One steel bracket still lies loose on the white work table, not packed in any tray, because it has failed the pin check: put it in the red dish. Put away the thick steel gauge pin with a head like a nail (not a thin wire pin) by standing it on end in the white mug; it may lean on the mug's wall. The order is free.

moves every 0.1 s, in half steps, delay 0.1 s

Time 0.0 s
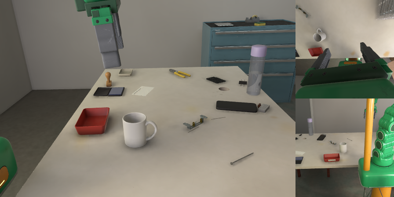C524 R484527367508599509505509401094e423447323

hold
R511510514501498494500
R526526538505494486500
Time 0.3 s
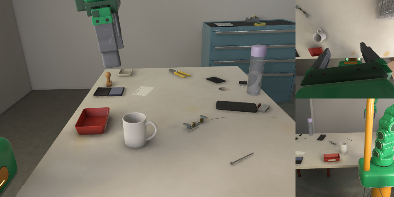C524 R484527367509599509506509401094e423447323

R537542560507490480500
R546550573508486474500
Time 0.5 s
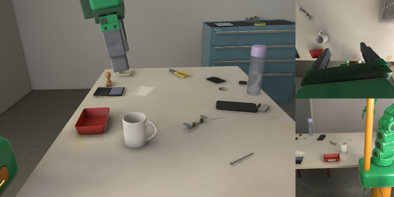C524 R488531372514598511509510401094e424448324

R550552580507486472500
R551552582507486472500
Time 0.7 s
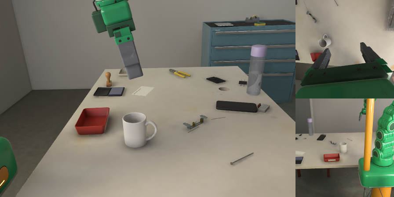C524 R493537380522596514515511402094e427450328

R549554583508484474500
R550554580508486474493
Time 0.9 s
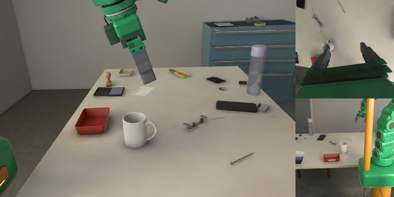C524 R498543389530594517521511403094e431451334

R548554581507486475500
R546556583506484478492
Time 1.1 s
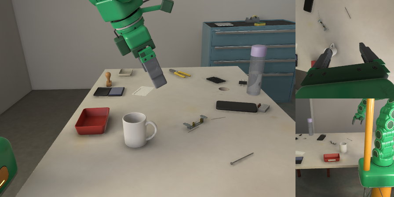C524 R504549398537591521527511404087e435453341

R549552583506484478500
R549554583506486481494
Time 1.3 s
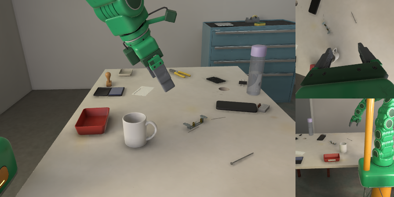C524 R509555407542587524533510406081e440454350

R546554583504486482500
R545554581502486483493
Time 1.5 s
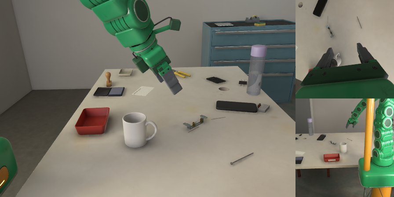C524 R514561415546585527538509408075e446456361

R545556581504486485500
R545556581502486486494
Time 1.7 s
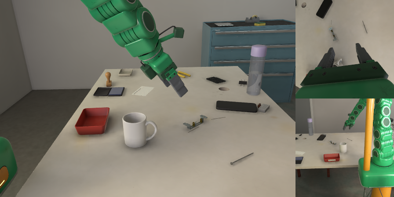C524 R519568424549582530543507410068e450459374

R544556582502484486500
R542556583502484489495
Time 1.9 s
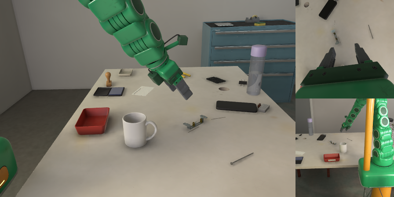C524 R524574433551580532548505412062e455464387

R544558582501486492500
R542560581500486493500
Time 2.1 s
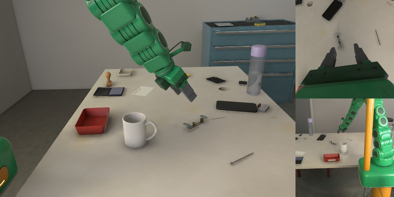C524 R529581441551578535553503415057e459470398

R544558579500486493500
R541562579501488494500
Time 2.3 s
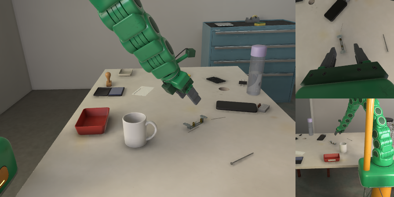C524 R534587449551578537557501418057e464477406

R539558573502488496500e545568547
R536558565500488497500e547566530
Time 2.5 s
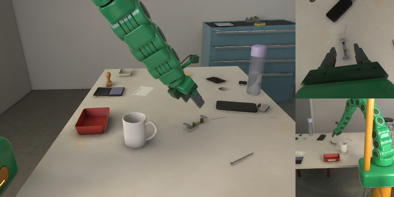C524 R538595457550577539561501421057e469484412

R530550550500492497500e536556528
R523540535
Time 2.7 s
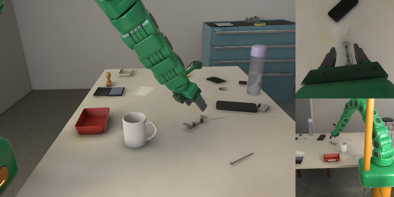C524 R542601464548577541564500423057e475492414

R514524519
hold
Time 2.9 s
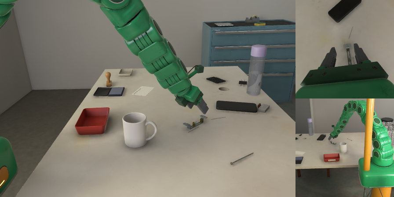C524 R544605467548577541564500424057e477497417

hold
hold
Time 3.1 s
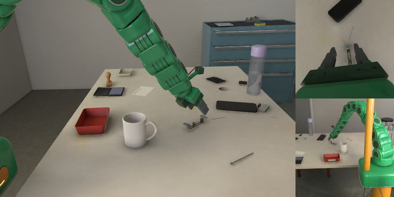C524 R544606467549577541564500424057e478498419

R502500499500498500500
hold
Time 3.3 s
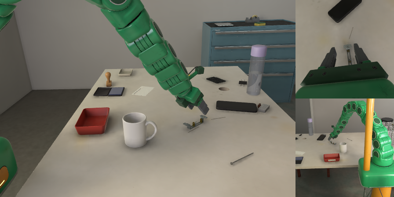C524 R544606467549577541565500424057e477498419

R504502502500500500497
R515516504500502500500
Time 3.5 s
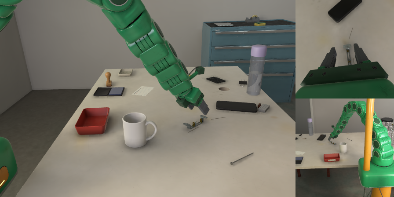C524 R544606467548577542565500424055e478498418

R526528505
R528530507
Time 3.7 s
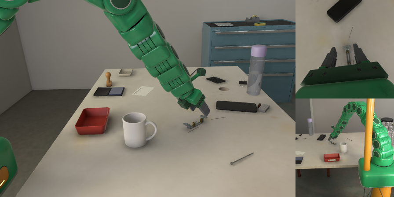C524 R546609467548577541565500424054e479500418

R522522509
R512516506
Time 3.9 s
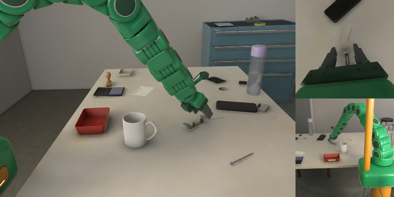C524 R549612468549577541565500424054e482504418

R508508504
R506502501
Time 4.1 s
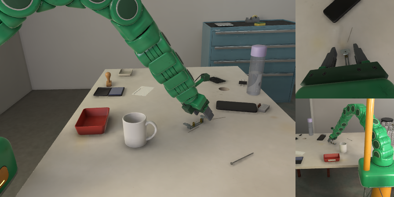C524 R550613469549577541564500424054e483506419

R503500500
hold
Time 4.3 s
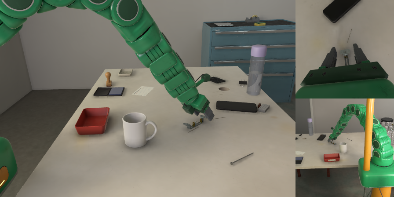C524 R550614469549577541564500424054e483507419

R500500500500502500460
R500498500500502500460
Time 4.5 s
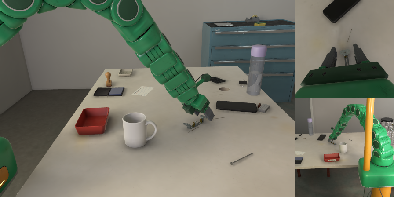C524 R550614469549577541564500423051e483507419

R500498500500500500460
R500500500500500500469
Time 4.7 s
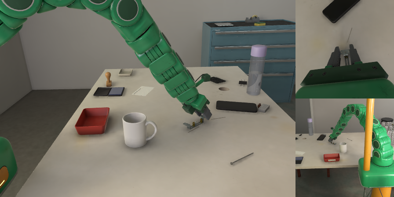C524 R550613469549577541564500423030e483507420

hold
hold
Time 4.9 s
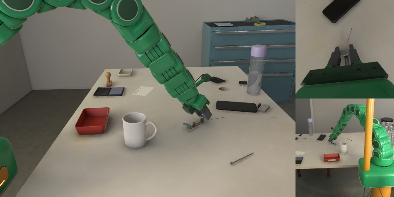C524 R550614469549577541564500423030e483507420

R490470500500496497500
R478444504502492496500
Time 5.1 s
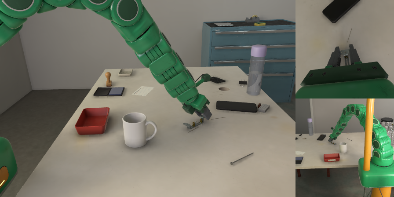C524 R550613469549577541564500423030e483507420

R459448505505488496500
R448462507506484495500e465462493
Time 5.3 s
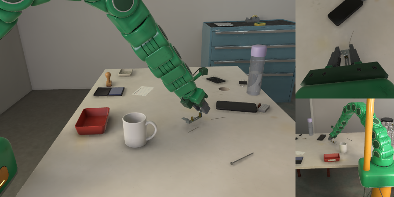C524 R547606470549575543567500425030e481502419

R443468507505482494500e465468493
R428474511505478494500
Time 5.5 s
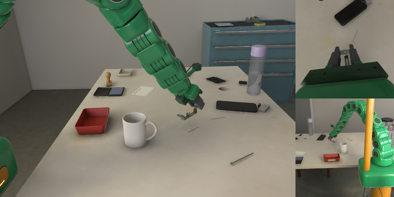C524 R542602470549573548571499429030e476497419

R409476515506472491500
R396480515506466491500
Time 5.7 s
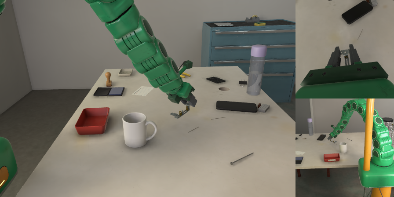C524 R534599472547570553576498435030e471494420

R392488513506466491500e443486510
R390490512504466492500
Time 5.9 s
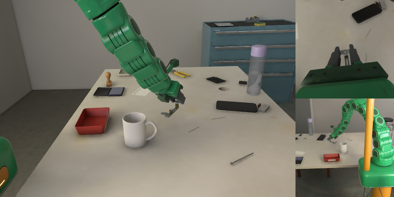C524 R523597472544568559583495444030e463492423

R389492515501464494500
R390498512498464497500e445492516
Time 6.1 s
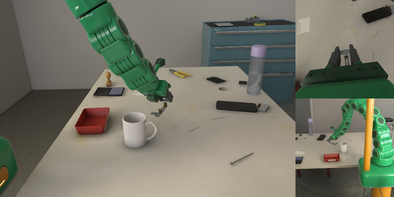C524 R511596473539566565589492454030e456491425

R390496512498466497500e445490516
R388498511496466498500e443492520
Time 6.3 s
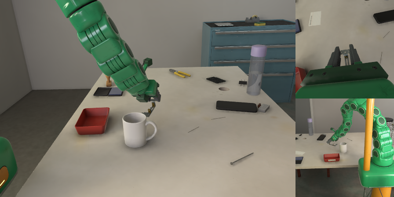C524 R499596475532565569593490466030e449490427

R388502511493466500500e442494523
R387502509492466503500e442492523
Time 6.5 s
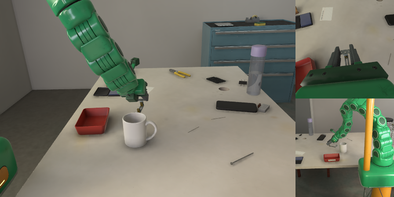C524 R488595476525566571597489477030e442489429

R386502507491466504500e442492523
R386502510490464507500e442492523
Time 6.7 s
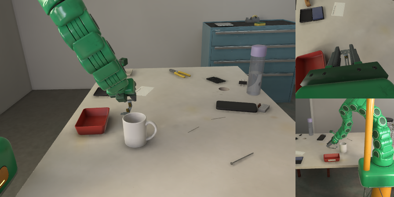C524 R475596476516569571599489489030e435489432

R389506508489464508500e445494523
R394508504489468508500e449496523
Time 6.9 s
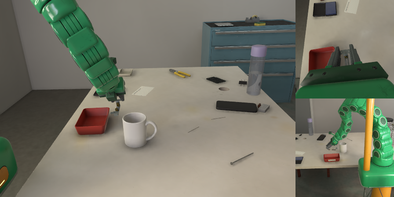C524 R464596477505572570600491502030e429488435

R399508505490470510500e454498522
R418508504490476510500
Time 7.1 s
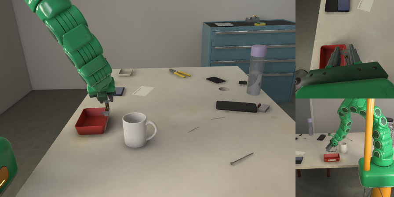C524 R452597478496574567599494513030e423487437

R441512501492482509500
R464510499496488505500
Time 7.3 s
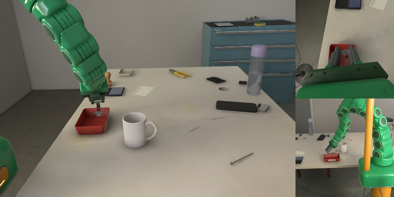C524 R444598479488576564598498521030e418487439

hold
hold
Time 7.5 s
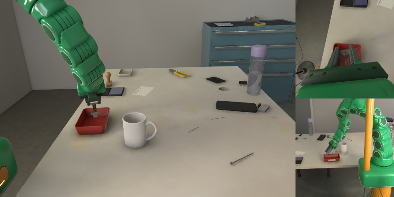C524 R442599478485577562597499525030e417489441

R498504501
R492528499498500501500
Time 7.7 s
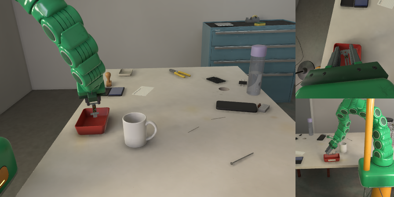C524 R442599478484577562597499525030e417489441

R486552495e515538514
R488558494
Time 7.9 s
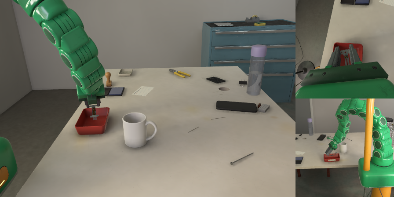C524 R440603478484577562597500525030e417491442

R495548496
R499528498500500500500
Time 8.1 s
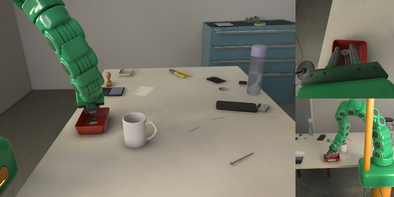C524 R439609478484577562597500525030e419496444

R500514500500500500510
R500506500500500500507
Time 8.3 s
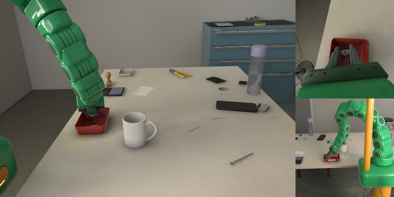C524 R439612478484577562597500525031e420499445

hold
hold
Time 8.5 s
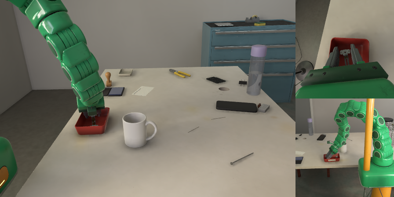C524 R439612478484577562597500525037e420500445

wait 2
R502466496498502501503
R506430491e484440472
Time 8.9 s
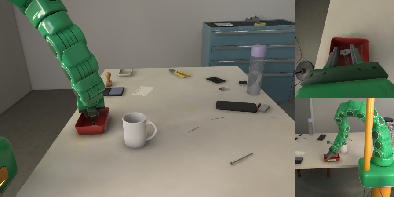C524 R439612478484577562597500525037e420500445

R520410483500504500500e483424460
R531404475502508499500e485424454
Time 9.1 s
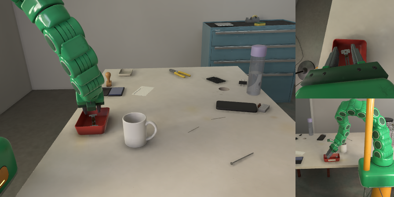C524 R440605477484577562597501524040e418493442

R551410465500516500500e496432448
R567422456500520500500e509442448
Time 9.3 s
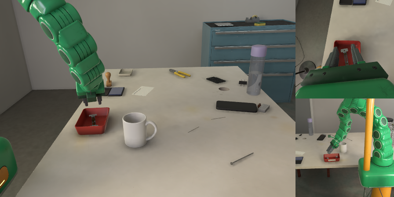C524 R443595474486577562598500521040e417485437

R581440448500522500500e525456449
R590454443500526500500e535468449
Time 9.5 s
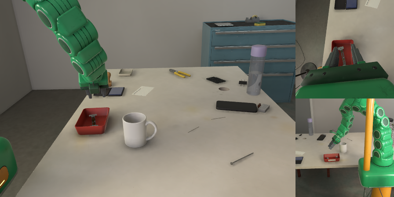C524 R450586469490577563599501514040e417478432

R595468440500528500500e543478451
R596476438502530499500e547482453
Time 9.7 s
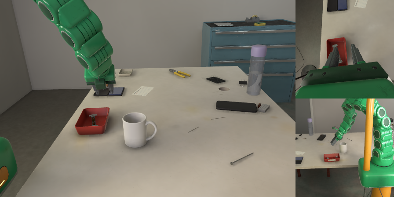C524 R460581463496577564600501505040e421475426

R599484439502530499500e551488452
R602488439500530497500e555490454
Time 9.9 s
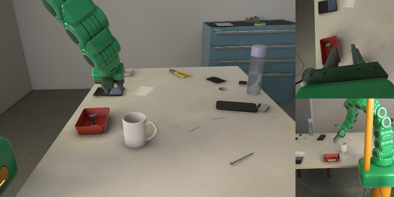C524 R470579457503577564600501494040e426473421

R602492437499530498500e555492454
R601498435499530498500e557496453
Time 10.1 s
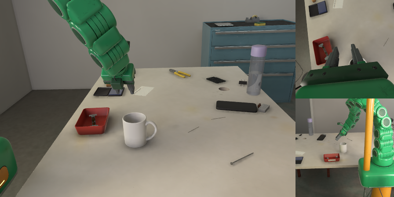C524 R480577450510577563599501484040e432472416

R601502435500532497500
R602504437500532497500
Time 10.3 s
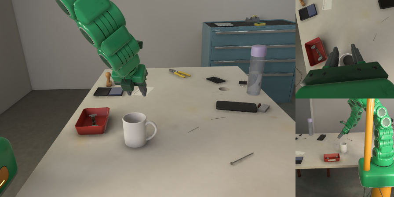C524 R491577443516577562596501473040e439471411

R602504437500532497500
R602506437500530497500e559504449
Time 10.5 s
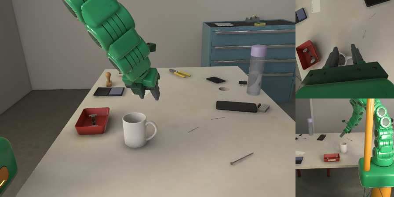C524 R502578437523577560593501463040e445472406

R601510435499532498500e561508448
R601514435499532498500e560512450
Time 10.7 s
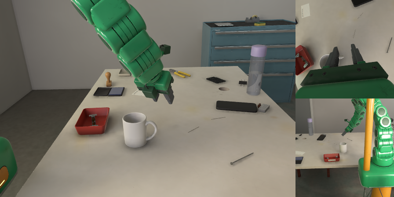C524 R512579430529577557588501453040e452473401

R600518436500530497500
R598522435500530497500
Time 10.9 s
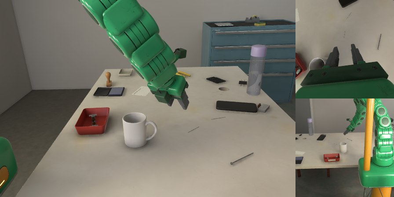C524 R523581423535577553582502443040e458474395

R598530437500530497500
R596536441499530496500
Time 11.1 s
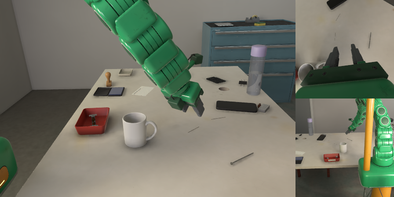C524 R533583416540577549576502435040e465477390

R589550446500528497500e563546461
R581564452499526498500e564556462
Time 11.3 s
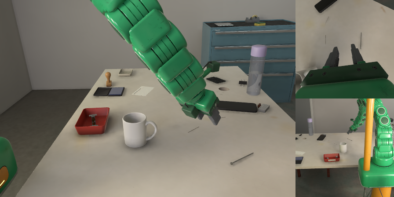C524 R543587410545577545569501428040e472481386

R564572465498520497500
R543580478500514497500
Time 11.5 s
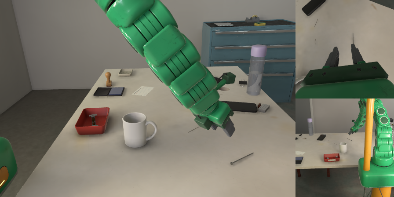C524 R552594405549577541563502422040e479487381

R527568490500508497500
R515552496
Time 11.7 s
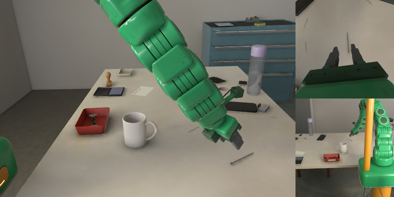C524 R557603403551577538559502419040e485494379

R509524498
hold
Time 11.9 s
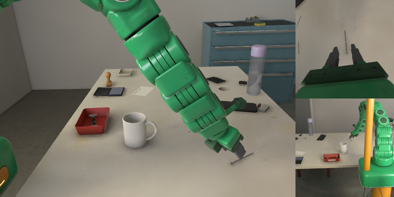C524 R558610403551577538558501418040e487500380

hold
hold
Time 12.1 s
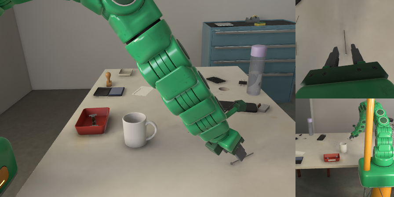C524 R559610403552577537558501418040e487501380

R500500500
R503502500500502500500
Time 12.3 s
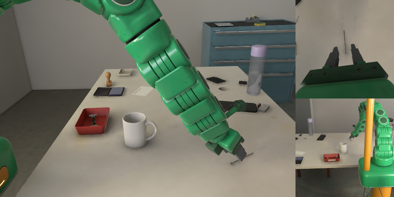C524 R559610403552577537558501418040e487501380

R506504501
R507506502499504498500
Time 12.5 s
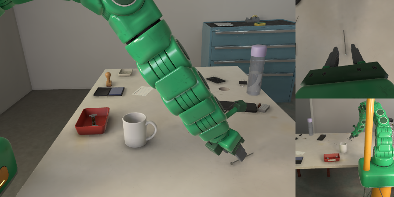C524 R559611403552577537557501418040e487501380

R507506502499504498482
R505506504500504500500
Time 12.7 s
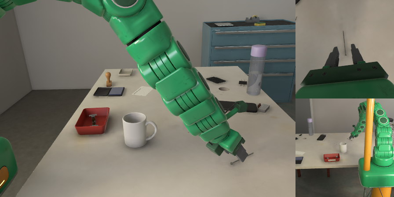C524 R560611403553577536556500417040e488502381

R505508504500504500500
R504508502500504500500
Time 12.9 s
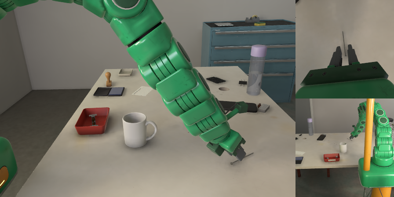C524 R561612403554577535555500416022e488502381

R504508502
R502508503500502500500
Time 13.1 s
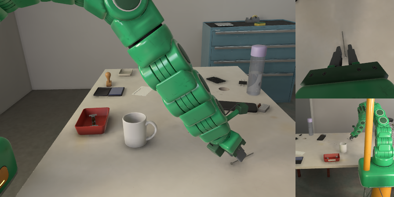C524 R561613403554577534554500416022e488503382

R501508502
R500510500
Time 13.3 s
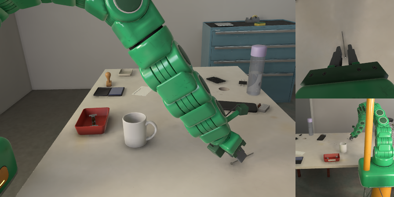C524 R562614404554577534553500415022e489504382

R500510500
R500510500
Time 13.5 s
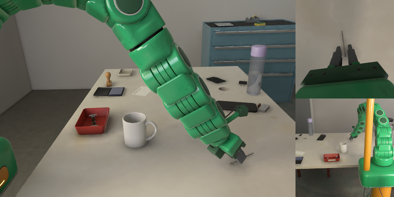C524 R562615404554577534553500415022e489505383

R500510500
R500510500
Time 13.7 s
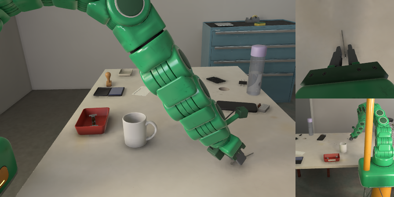C524 R562616404554577534553500415022e489506383

R502510499
R500500500
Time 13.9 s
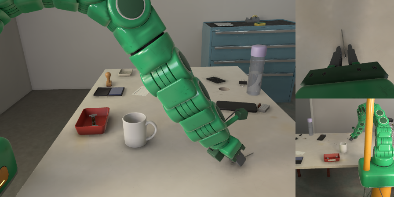C524 R562617404554577534553500415022e489507383

hold
hold
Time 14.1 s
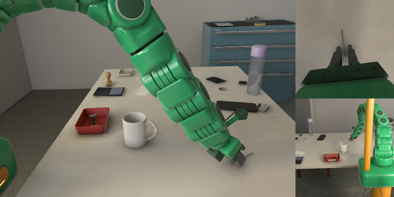C524 R562617404554577534553500415022e489507383

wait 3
R502500499500500500478
hold
hold
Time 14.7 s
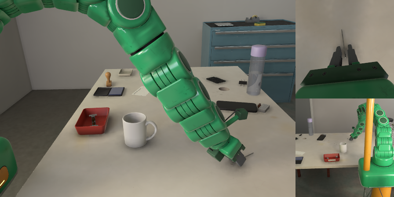C524 R562617404554577534553500415021e489507383

R500500500
hold
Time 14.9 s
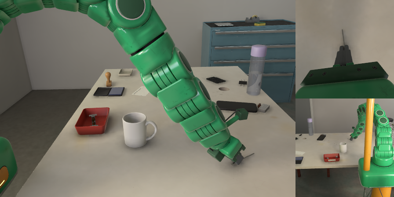C524 R562617404554577534553500415003e489507383

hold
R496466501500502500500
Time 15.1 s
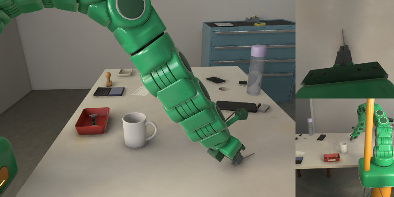C524 R562617404554577534553500415002e489507383

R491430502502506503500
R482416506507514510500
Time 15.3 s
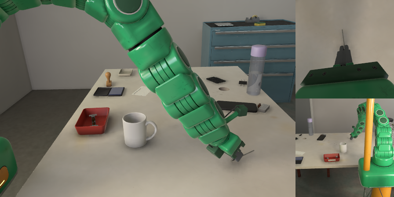C524 R561612404555577533552500415003e488505383

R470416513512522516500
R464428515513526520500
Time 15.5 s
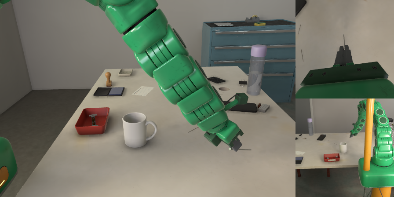C524 R559603405554578533546506412004e485496383

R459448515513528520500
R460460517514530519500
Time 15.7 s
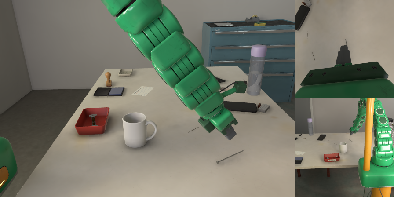C524 R554596406551580532536513408000e482488382

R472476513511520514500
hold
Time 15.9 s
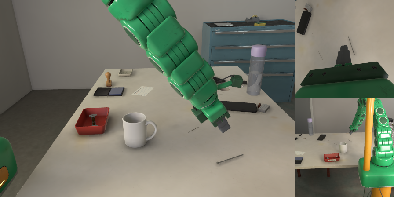C524 R551592408549582530525520405000e477483385

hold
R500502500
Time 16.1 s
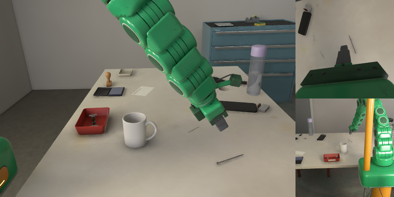C524 R550592408548582531524521405000e476482386

R502514496495494494500
R501530492492488489523
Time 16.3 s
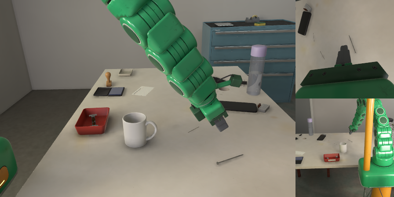C524 R550592408548582530525520405000e476482386

R497540490489486488500e510530500
R500542490488484487500e502538526
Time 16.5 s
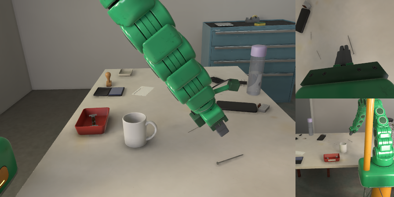C524 R550597407550581531531516406009e478484383

R503542490488484487524e499544533
R503542490488484487500e496552538
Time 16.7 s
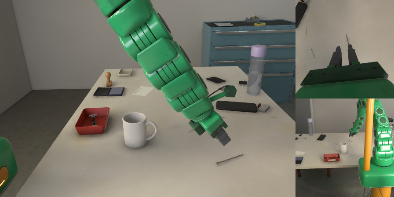C524 R550601406553580530537510408030e479488386

R503542490490486487500e492554536
R502538493493490490500
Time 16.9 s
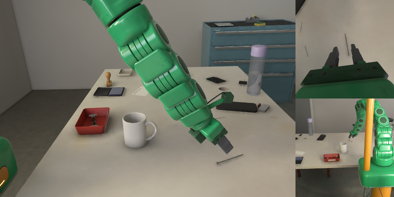C524 R550606404555578529542504410040e478494390

R502528496495494494500
R500514500
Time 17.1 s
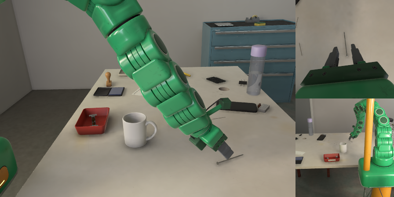C524 R551610404556577529545500411040e478499393

hold
hold
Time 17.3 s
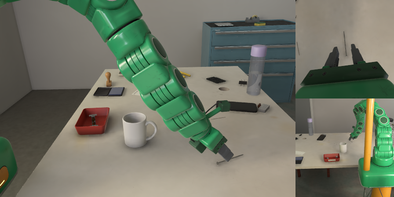C524 R551611404557577529546500411040e477501394

R500500500
R502504499
R503506500501502502500
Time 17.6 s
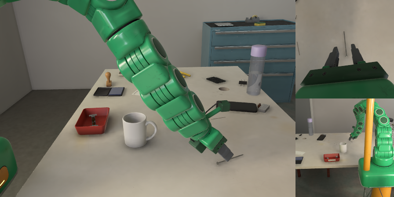C524 R551611404557577529546500411040e477502394

R503508500
R503510500500502500482
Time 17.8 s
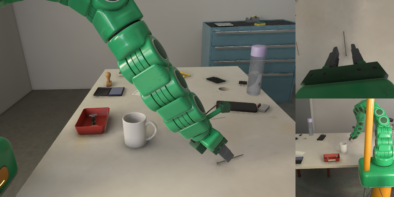C524 R551612404557577529545500411040e478502394

R503510500500502500500
R503510500500502500500
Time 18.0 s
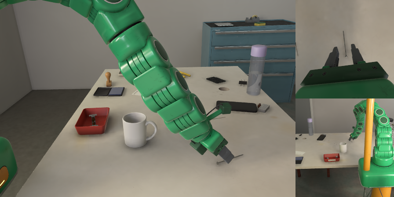C524 R552613404557577529545500411040e478503394

R502508499500502500500
R502508499
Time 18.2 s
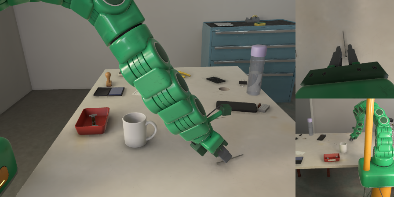C524 R552614404557577528544500410022e479504395

R502510499
R500510500
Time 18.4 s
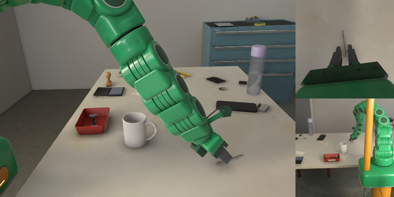C524 R552615404557577528544500410022e479505395

R500510500
R500510500
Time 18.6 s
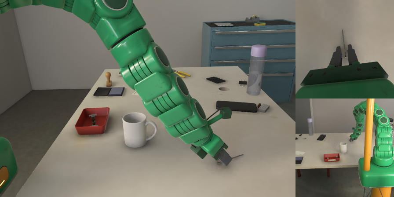C524 R552616404557577528544500410022e479506395

R500510500
R500500500
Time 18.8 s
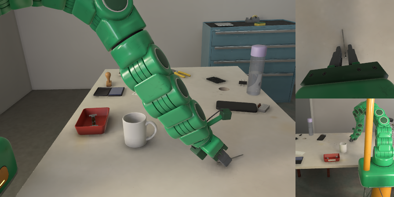C524 R552617404557577528544501410022e479507395

hold
hold
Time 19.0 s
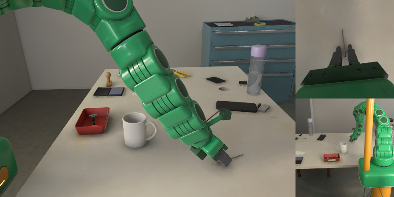C524 R552617404557577528544500410022e479507395

hold
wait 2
R500500500500500500478
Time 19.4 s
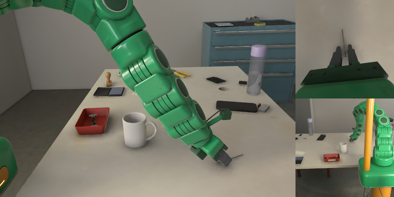C524 R552617404557577528544500410022e479507395

hold
hold
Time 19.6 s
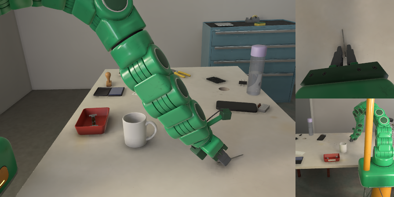C524 R552617404557577528544501410010e479507395

hold
hold
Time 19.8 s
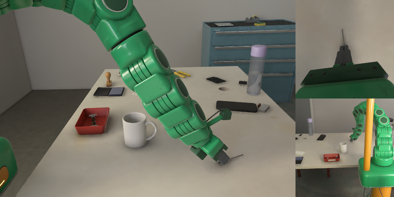C524 R552617404557577528544501410002e479507395

hold
R498468501500502500500
R494434502504506502500
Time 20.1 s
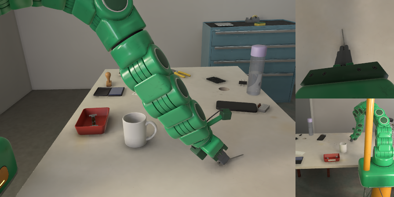C524 R552616404557577528544501410002e479507395

R486416505511514504500
R476416511515522506500e474412482
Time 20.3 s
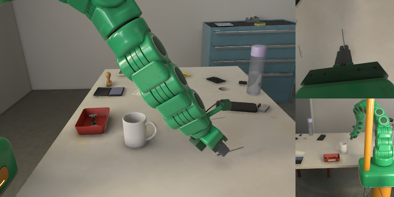C524 R551608404557577528541503409002e477501395

R468428514517526510500e473420477
R464448515520526513500e477436475
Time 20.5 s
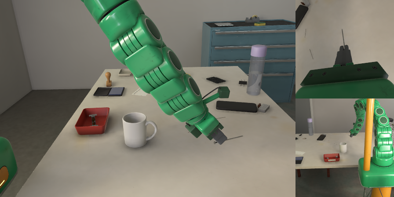C524 R548599405559576528532510406002e474491393

R466458515522528513500e479450475
R465466516522528513500e481456472
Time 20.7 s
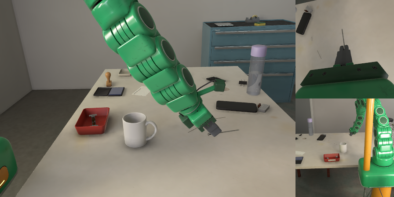C524 R544594407558577528522518404002e471485391

R462474516521526515500e483464468
R462478516522526516500e483468468
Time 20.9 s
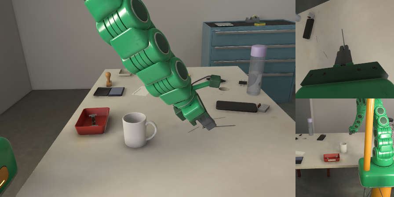C524 R541590409558577528511527404002e468480389

R464480515522526516500
R465480516522526516500
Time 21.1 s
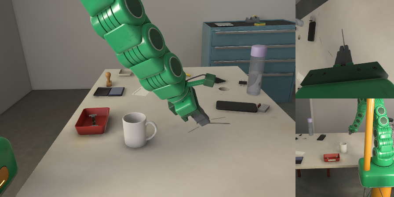C524 R537588411556578529500535406002e466476386

R465482516523526518500
R465484516523524518500
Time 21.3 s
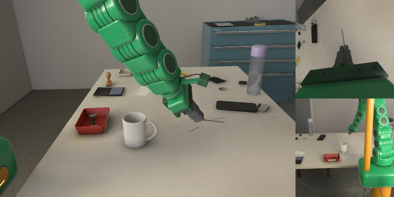C524 R533585412555578530488542410002e464474384

R465486516522524519500
R465486516522524519500
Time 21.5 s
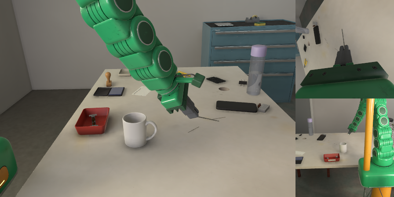C524 R529584414553579531477549416002e463472380

R463488517522524519500
R462488516523524521500
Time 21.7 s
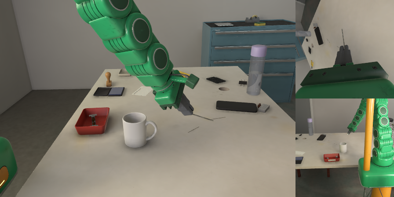C524 R526582416550580533466553422002e461470377

R462488516521524522500
R462490516521524522500
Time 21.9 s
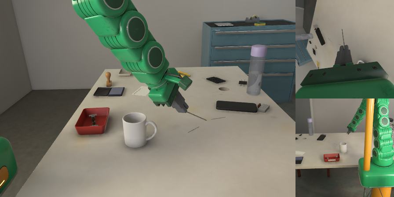C524 R522581417548581535455556431002e460469374

R463490517521522522500
R465490516521522522500
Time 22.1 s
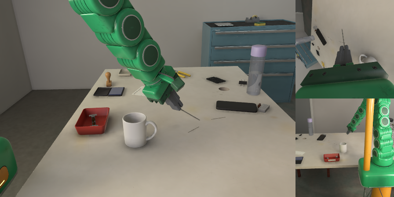C524 R518579419545581537445558439002e458468371

R464492515519524523500
R465492516519524523500
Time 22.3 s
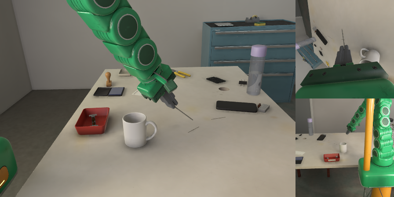C524 R514578421542582539436557449002e457468368

R466490518518522521500
R468488517518522521500
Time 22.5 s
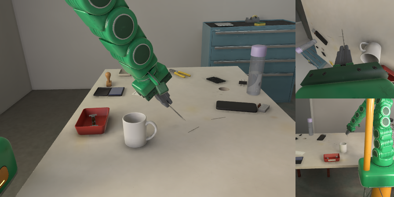C524 R510577423539582541427555459002e456467366

R466488515519524523500
R466490515519524523500
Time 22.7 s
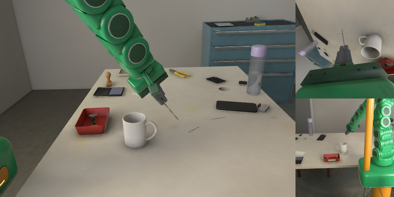C524 R507576425536582544420551470002e455467364

R466492515518522524500
R466494515518522524500
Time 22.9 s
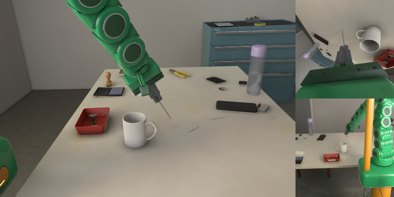C524 R503575426533582546413546481002e453466362

R466492515515522524500
R466492515515524524500
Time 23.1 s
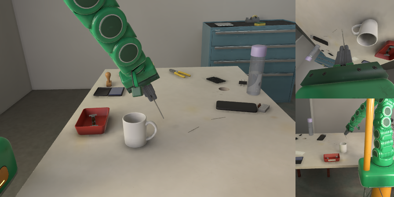C524 R499574428530582548408539491002e452467360

R469492515515524524500
R468494517515522524500
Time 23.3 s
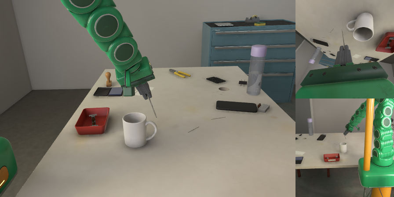C524 R496573430528582550405531502002e451466360

R466494515515522524500
R468494514513524525500
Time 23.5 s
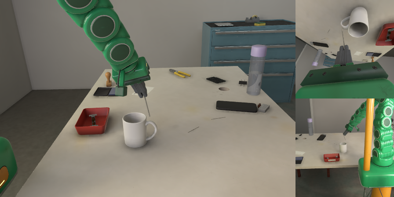C524 R492573431525582552403522512002e451466359

R470496513512522523500
R474498512511520522500
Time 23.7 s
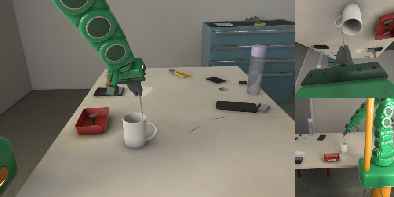C524 R489572433523581554403512522002e450466358

R480500510508516517500
R488504507506510511500
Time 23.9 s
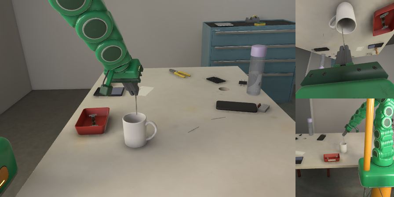C524 R486572434520581555405504530002e449466358

R492504503
R497500500501502502500
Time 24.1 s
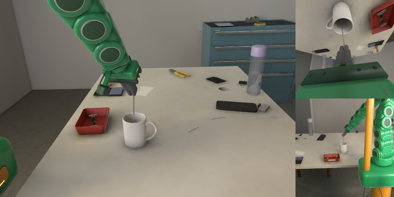C524 R485573435519580556405500533002e449467358

hold
hold
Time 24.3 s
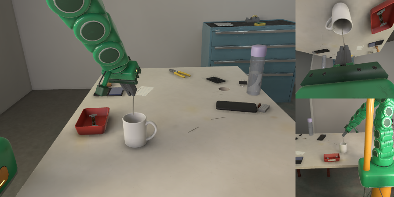C524 R485573435520580556406500533002e449467358

R501518502
R501540504
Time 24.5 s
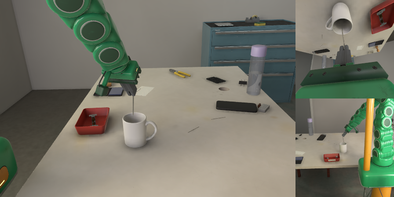C524 R485573435520580556406500533002e449467358

R499560506
R501570504
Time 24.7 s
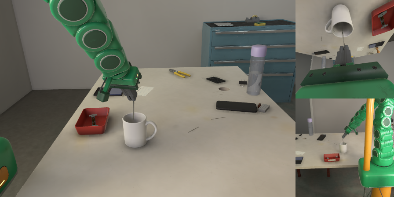C524 R485578435519580556406500533002e452470358

R501574504
R501568504
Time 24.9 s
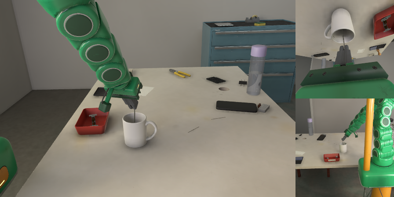C524 R485587436519580556406500533002e456476359

R501556502
R498542501
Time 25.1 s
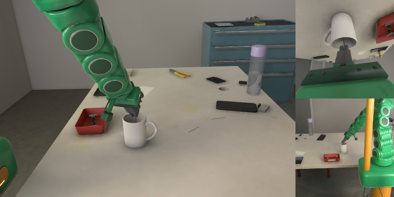C524 R485594436519580556406500533002e460483360

R498520501
hold
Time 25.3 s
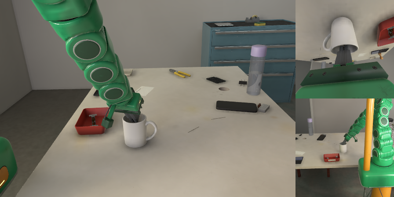C524 R485597436519580556406500533002e462487360

hold
hold
R499504498
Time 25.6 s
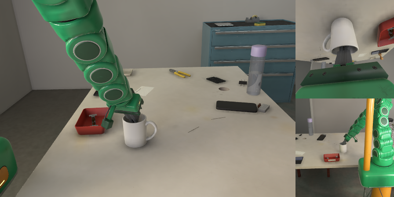C524 R485597436520580556406500533002e463487361

R499510498
R499512498
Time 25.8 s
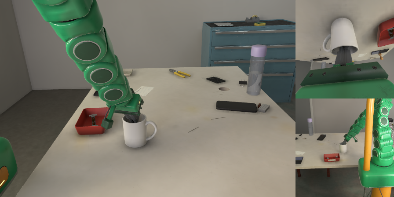C524 R485598436520580556406500533002e463488361

R500500500
hold
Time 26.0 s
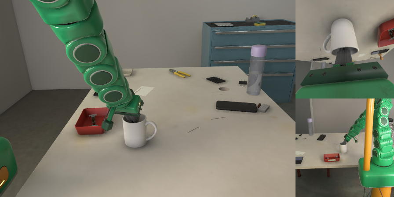C524 R485598436520580557406500533002e463489360

hold
hold
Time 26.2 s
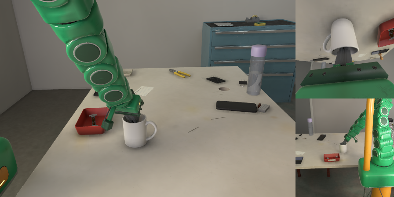C524 R485598436520580556406500533002e463488360

R499500498
hold
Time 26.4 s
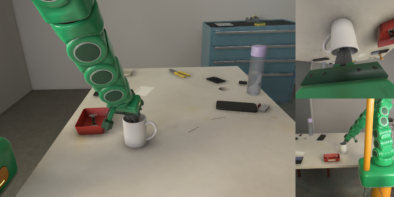C524 R485598436520580556406500533002e463488361

R500500500500500500512
hold
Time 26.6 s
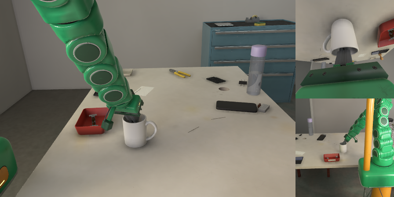C524 R485598436520580556406500533003e463488360

R498500501498500501500
hold
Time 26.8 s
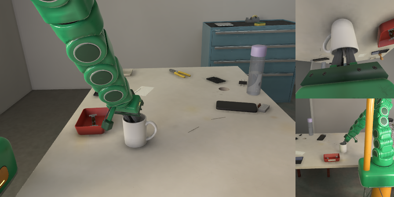C524 R485598436520580556406500533014e463488360

hold
hold
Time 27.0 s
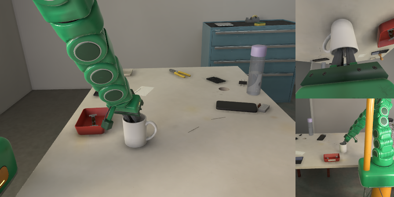C524 R485598436519581556406500533014e463488361

hold
R499476496
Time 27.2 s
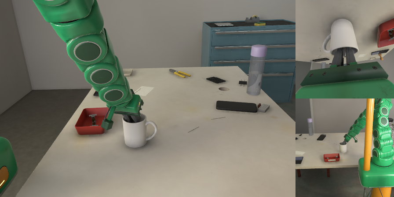C524 R485598436519581556406500533014e463488361

R496450491
R495428484
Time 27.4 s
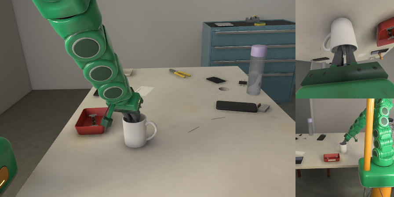C524 R485595436519581556406500533014e462486361

R492416479500500500540
R490416473
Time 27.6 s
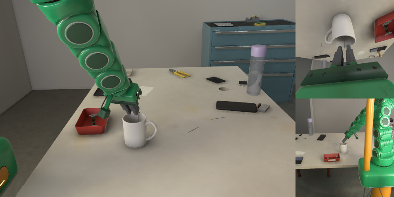C524 R484587434520581555406500533014e457479359

R490422470501498502540
R490440473501498502536
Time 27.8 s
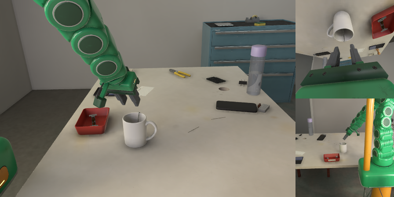C524 R483578430520581555406500533041e451471356

R492454479
R493476488
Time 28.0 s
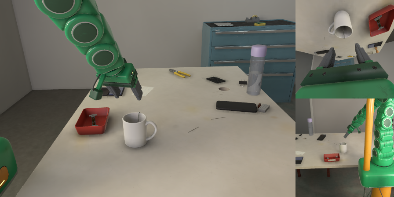C524 R482571428520581556406500533069e446467352

hold
hold
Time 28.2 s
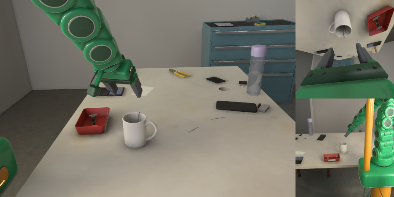C524 R481570427519581556406500533070e444465350

hold
hold
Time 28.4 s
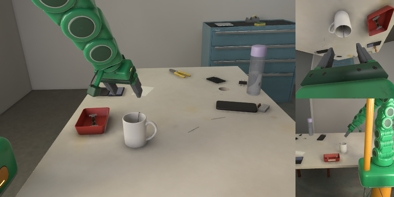C524 R481570427519581556406500533070e444465350

hold
hold
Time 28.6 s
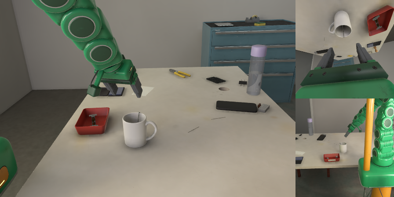C524 R481570427519581556406500533070e444465350

hold
hold
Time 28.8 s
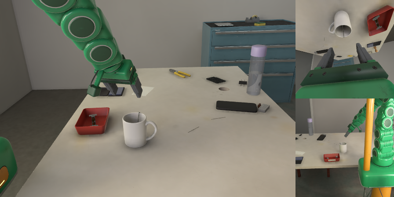C524 R481570427519581556406500533070e444465350

hold
hold
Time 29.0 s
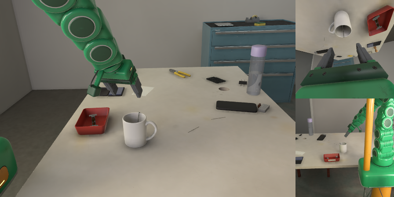C524 R481570427519581556406500533070e444465350

done
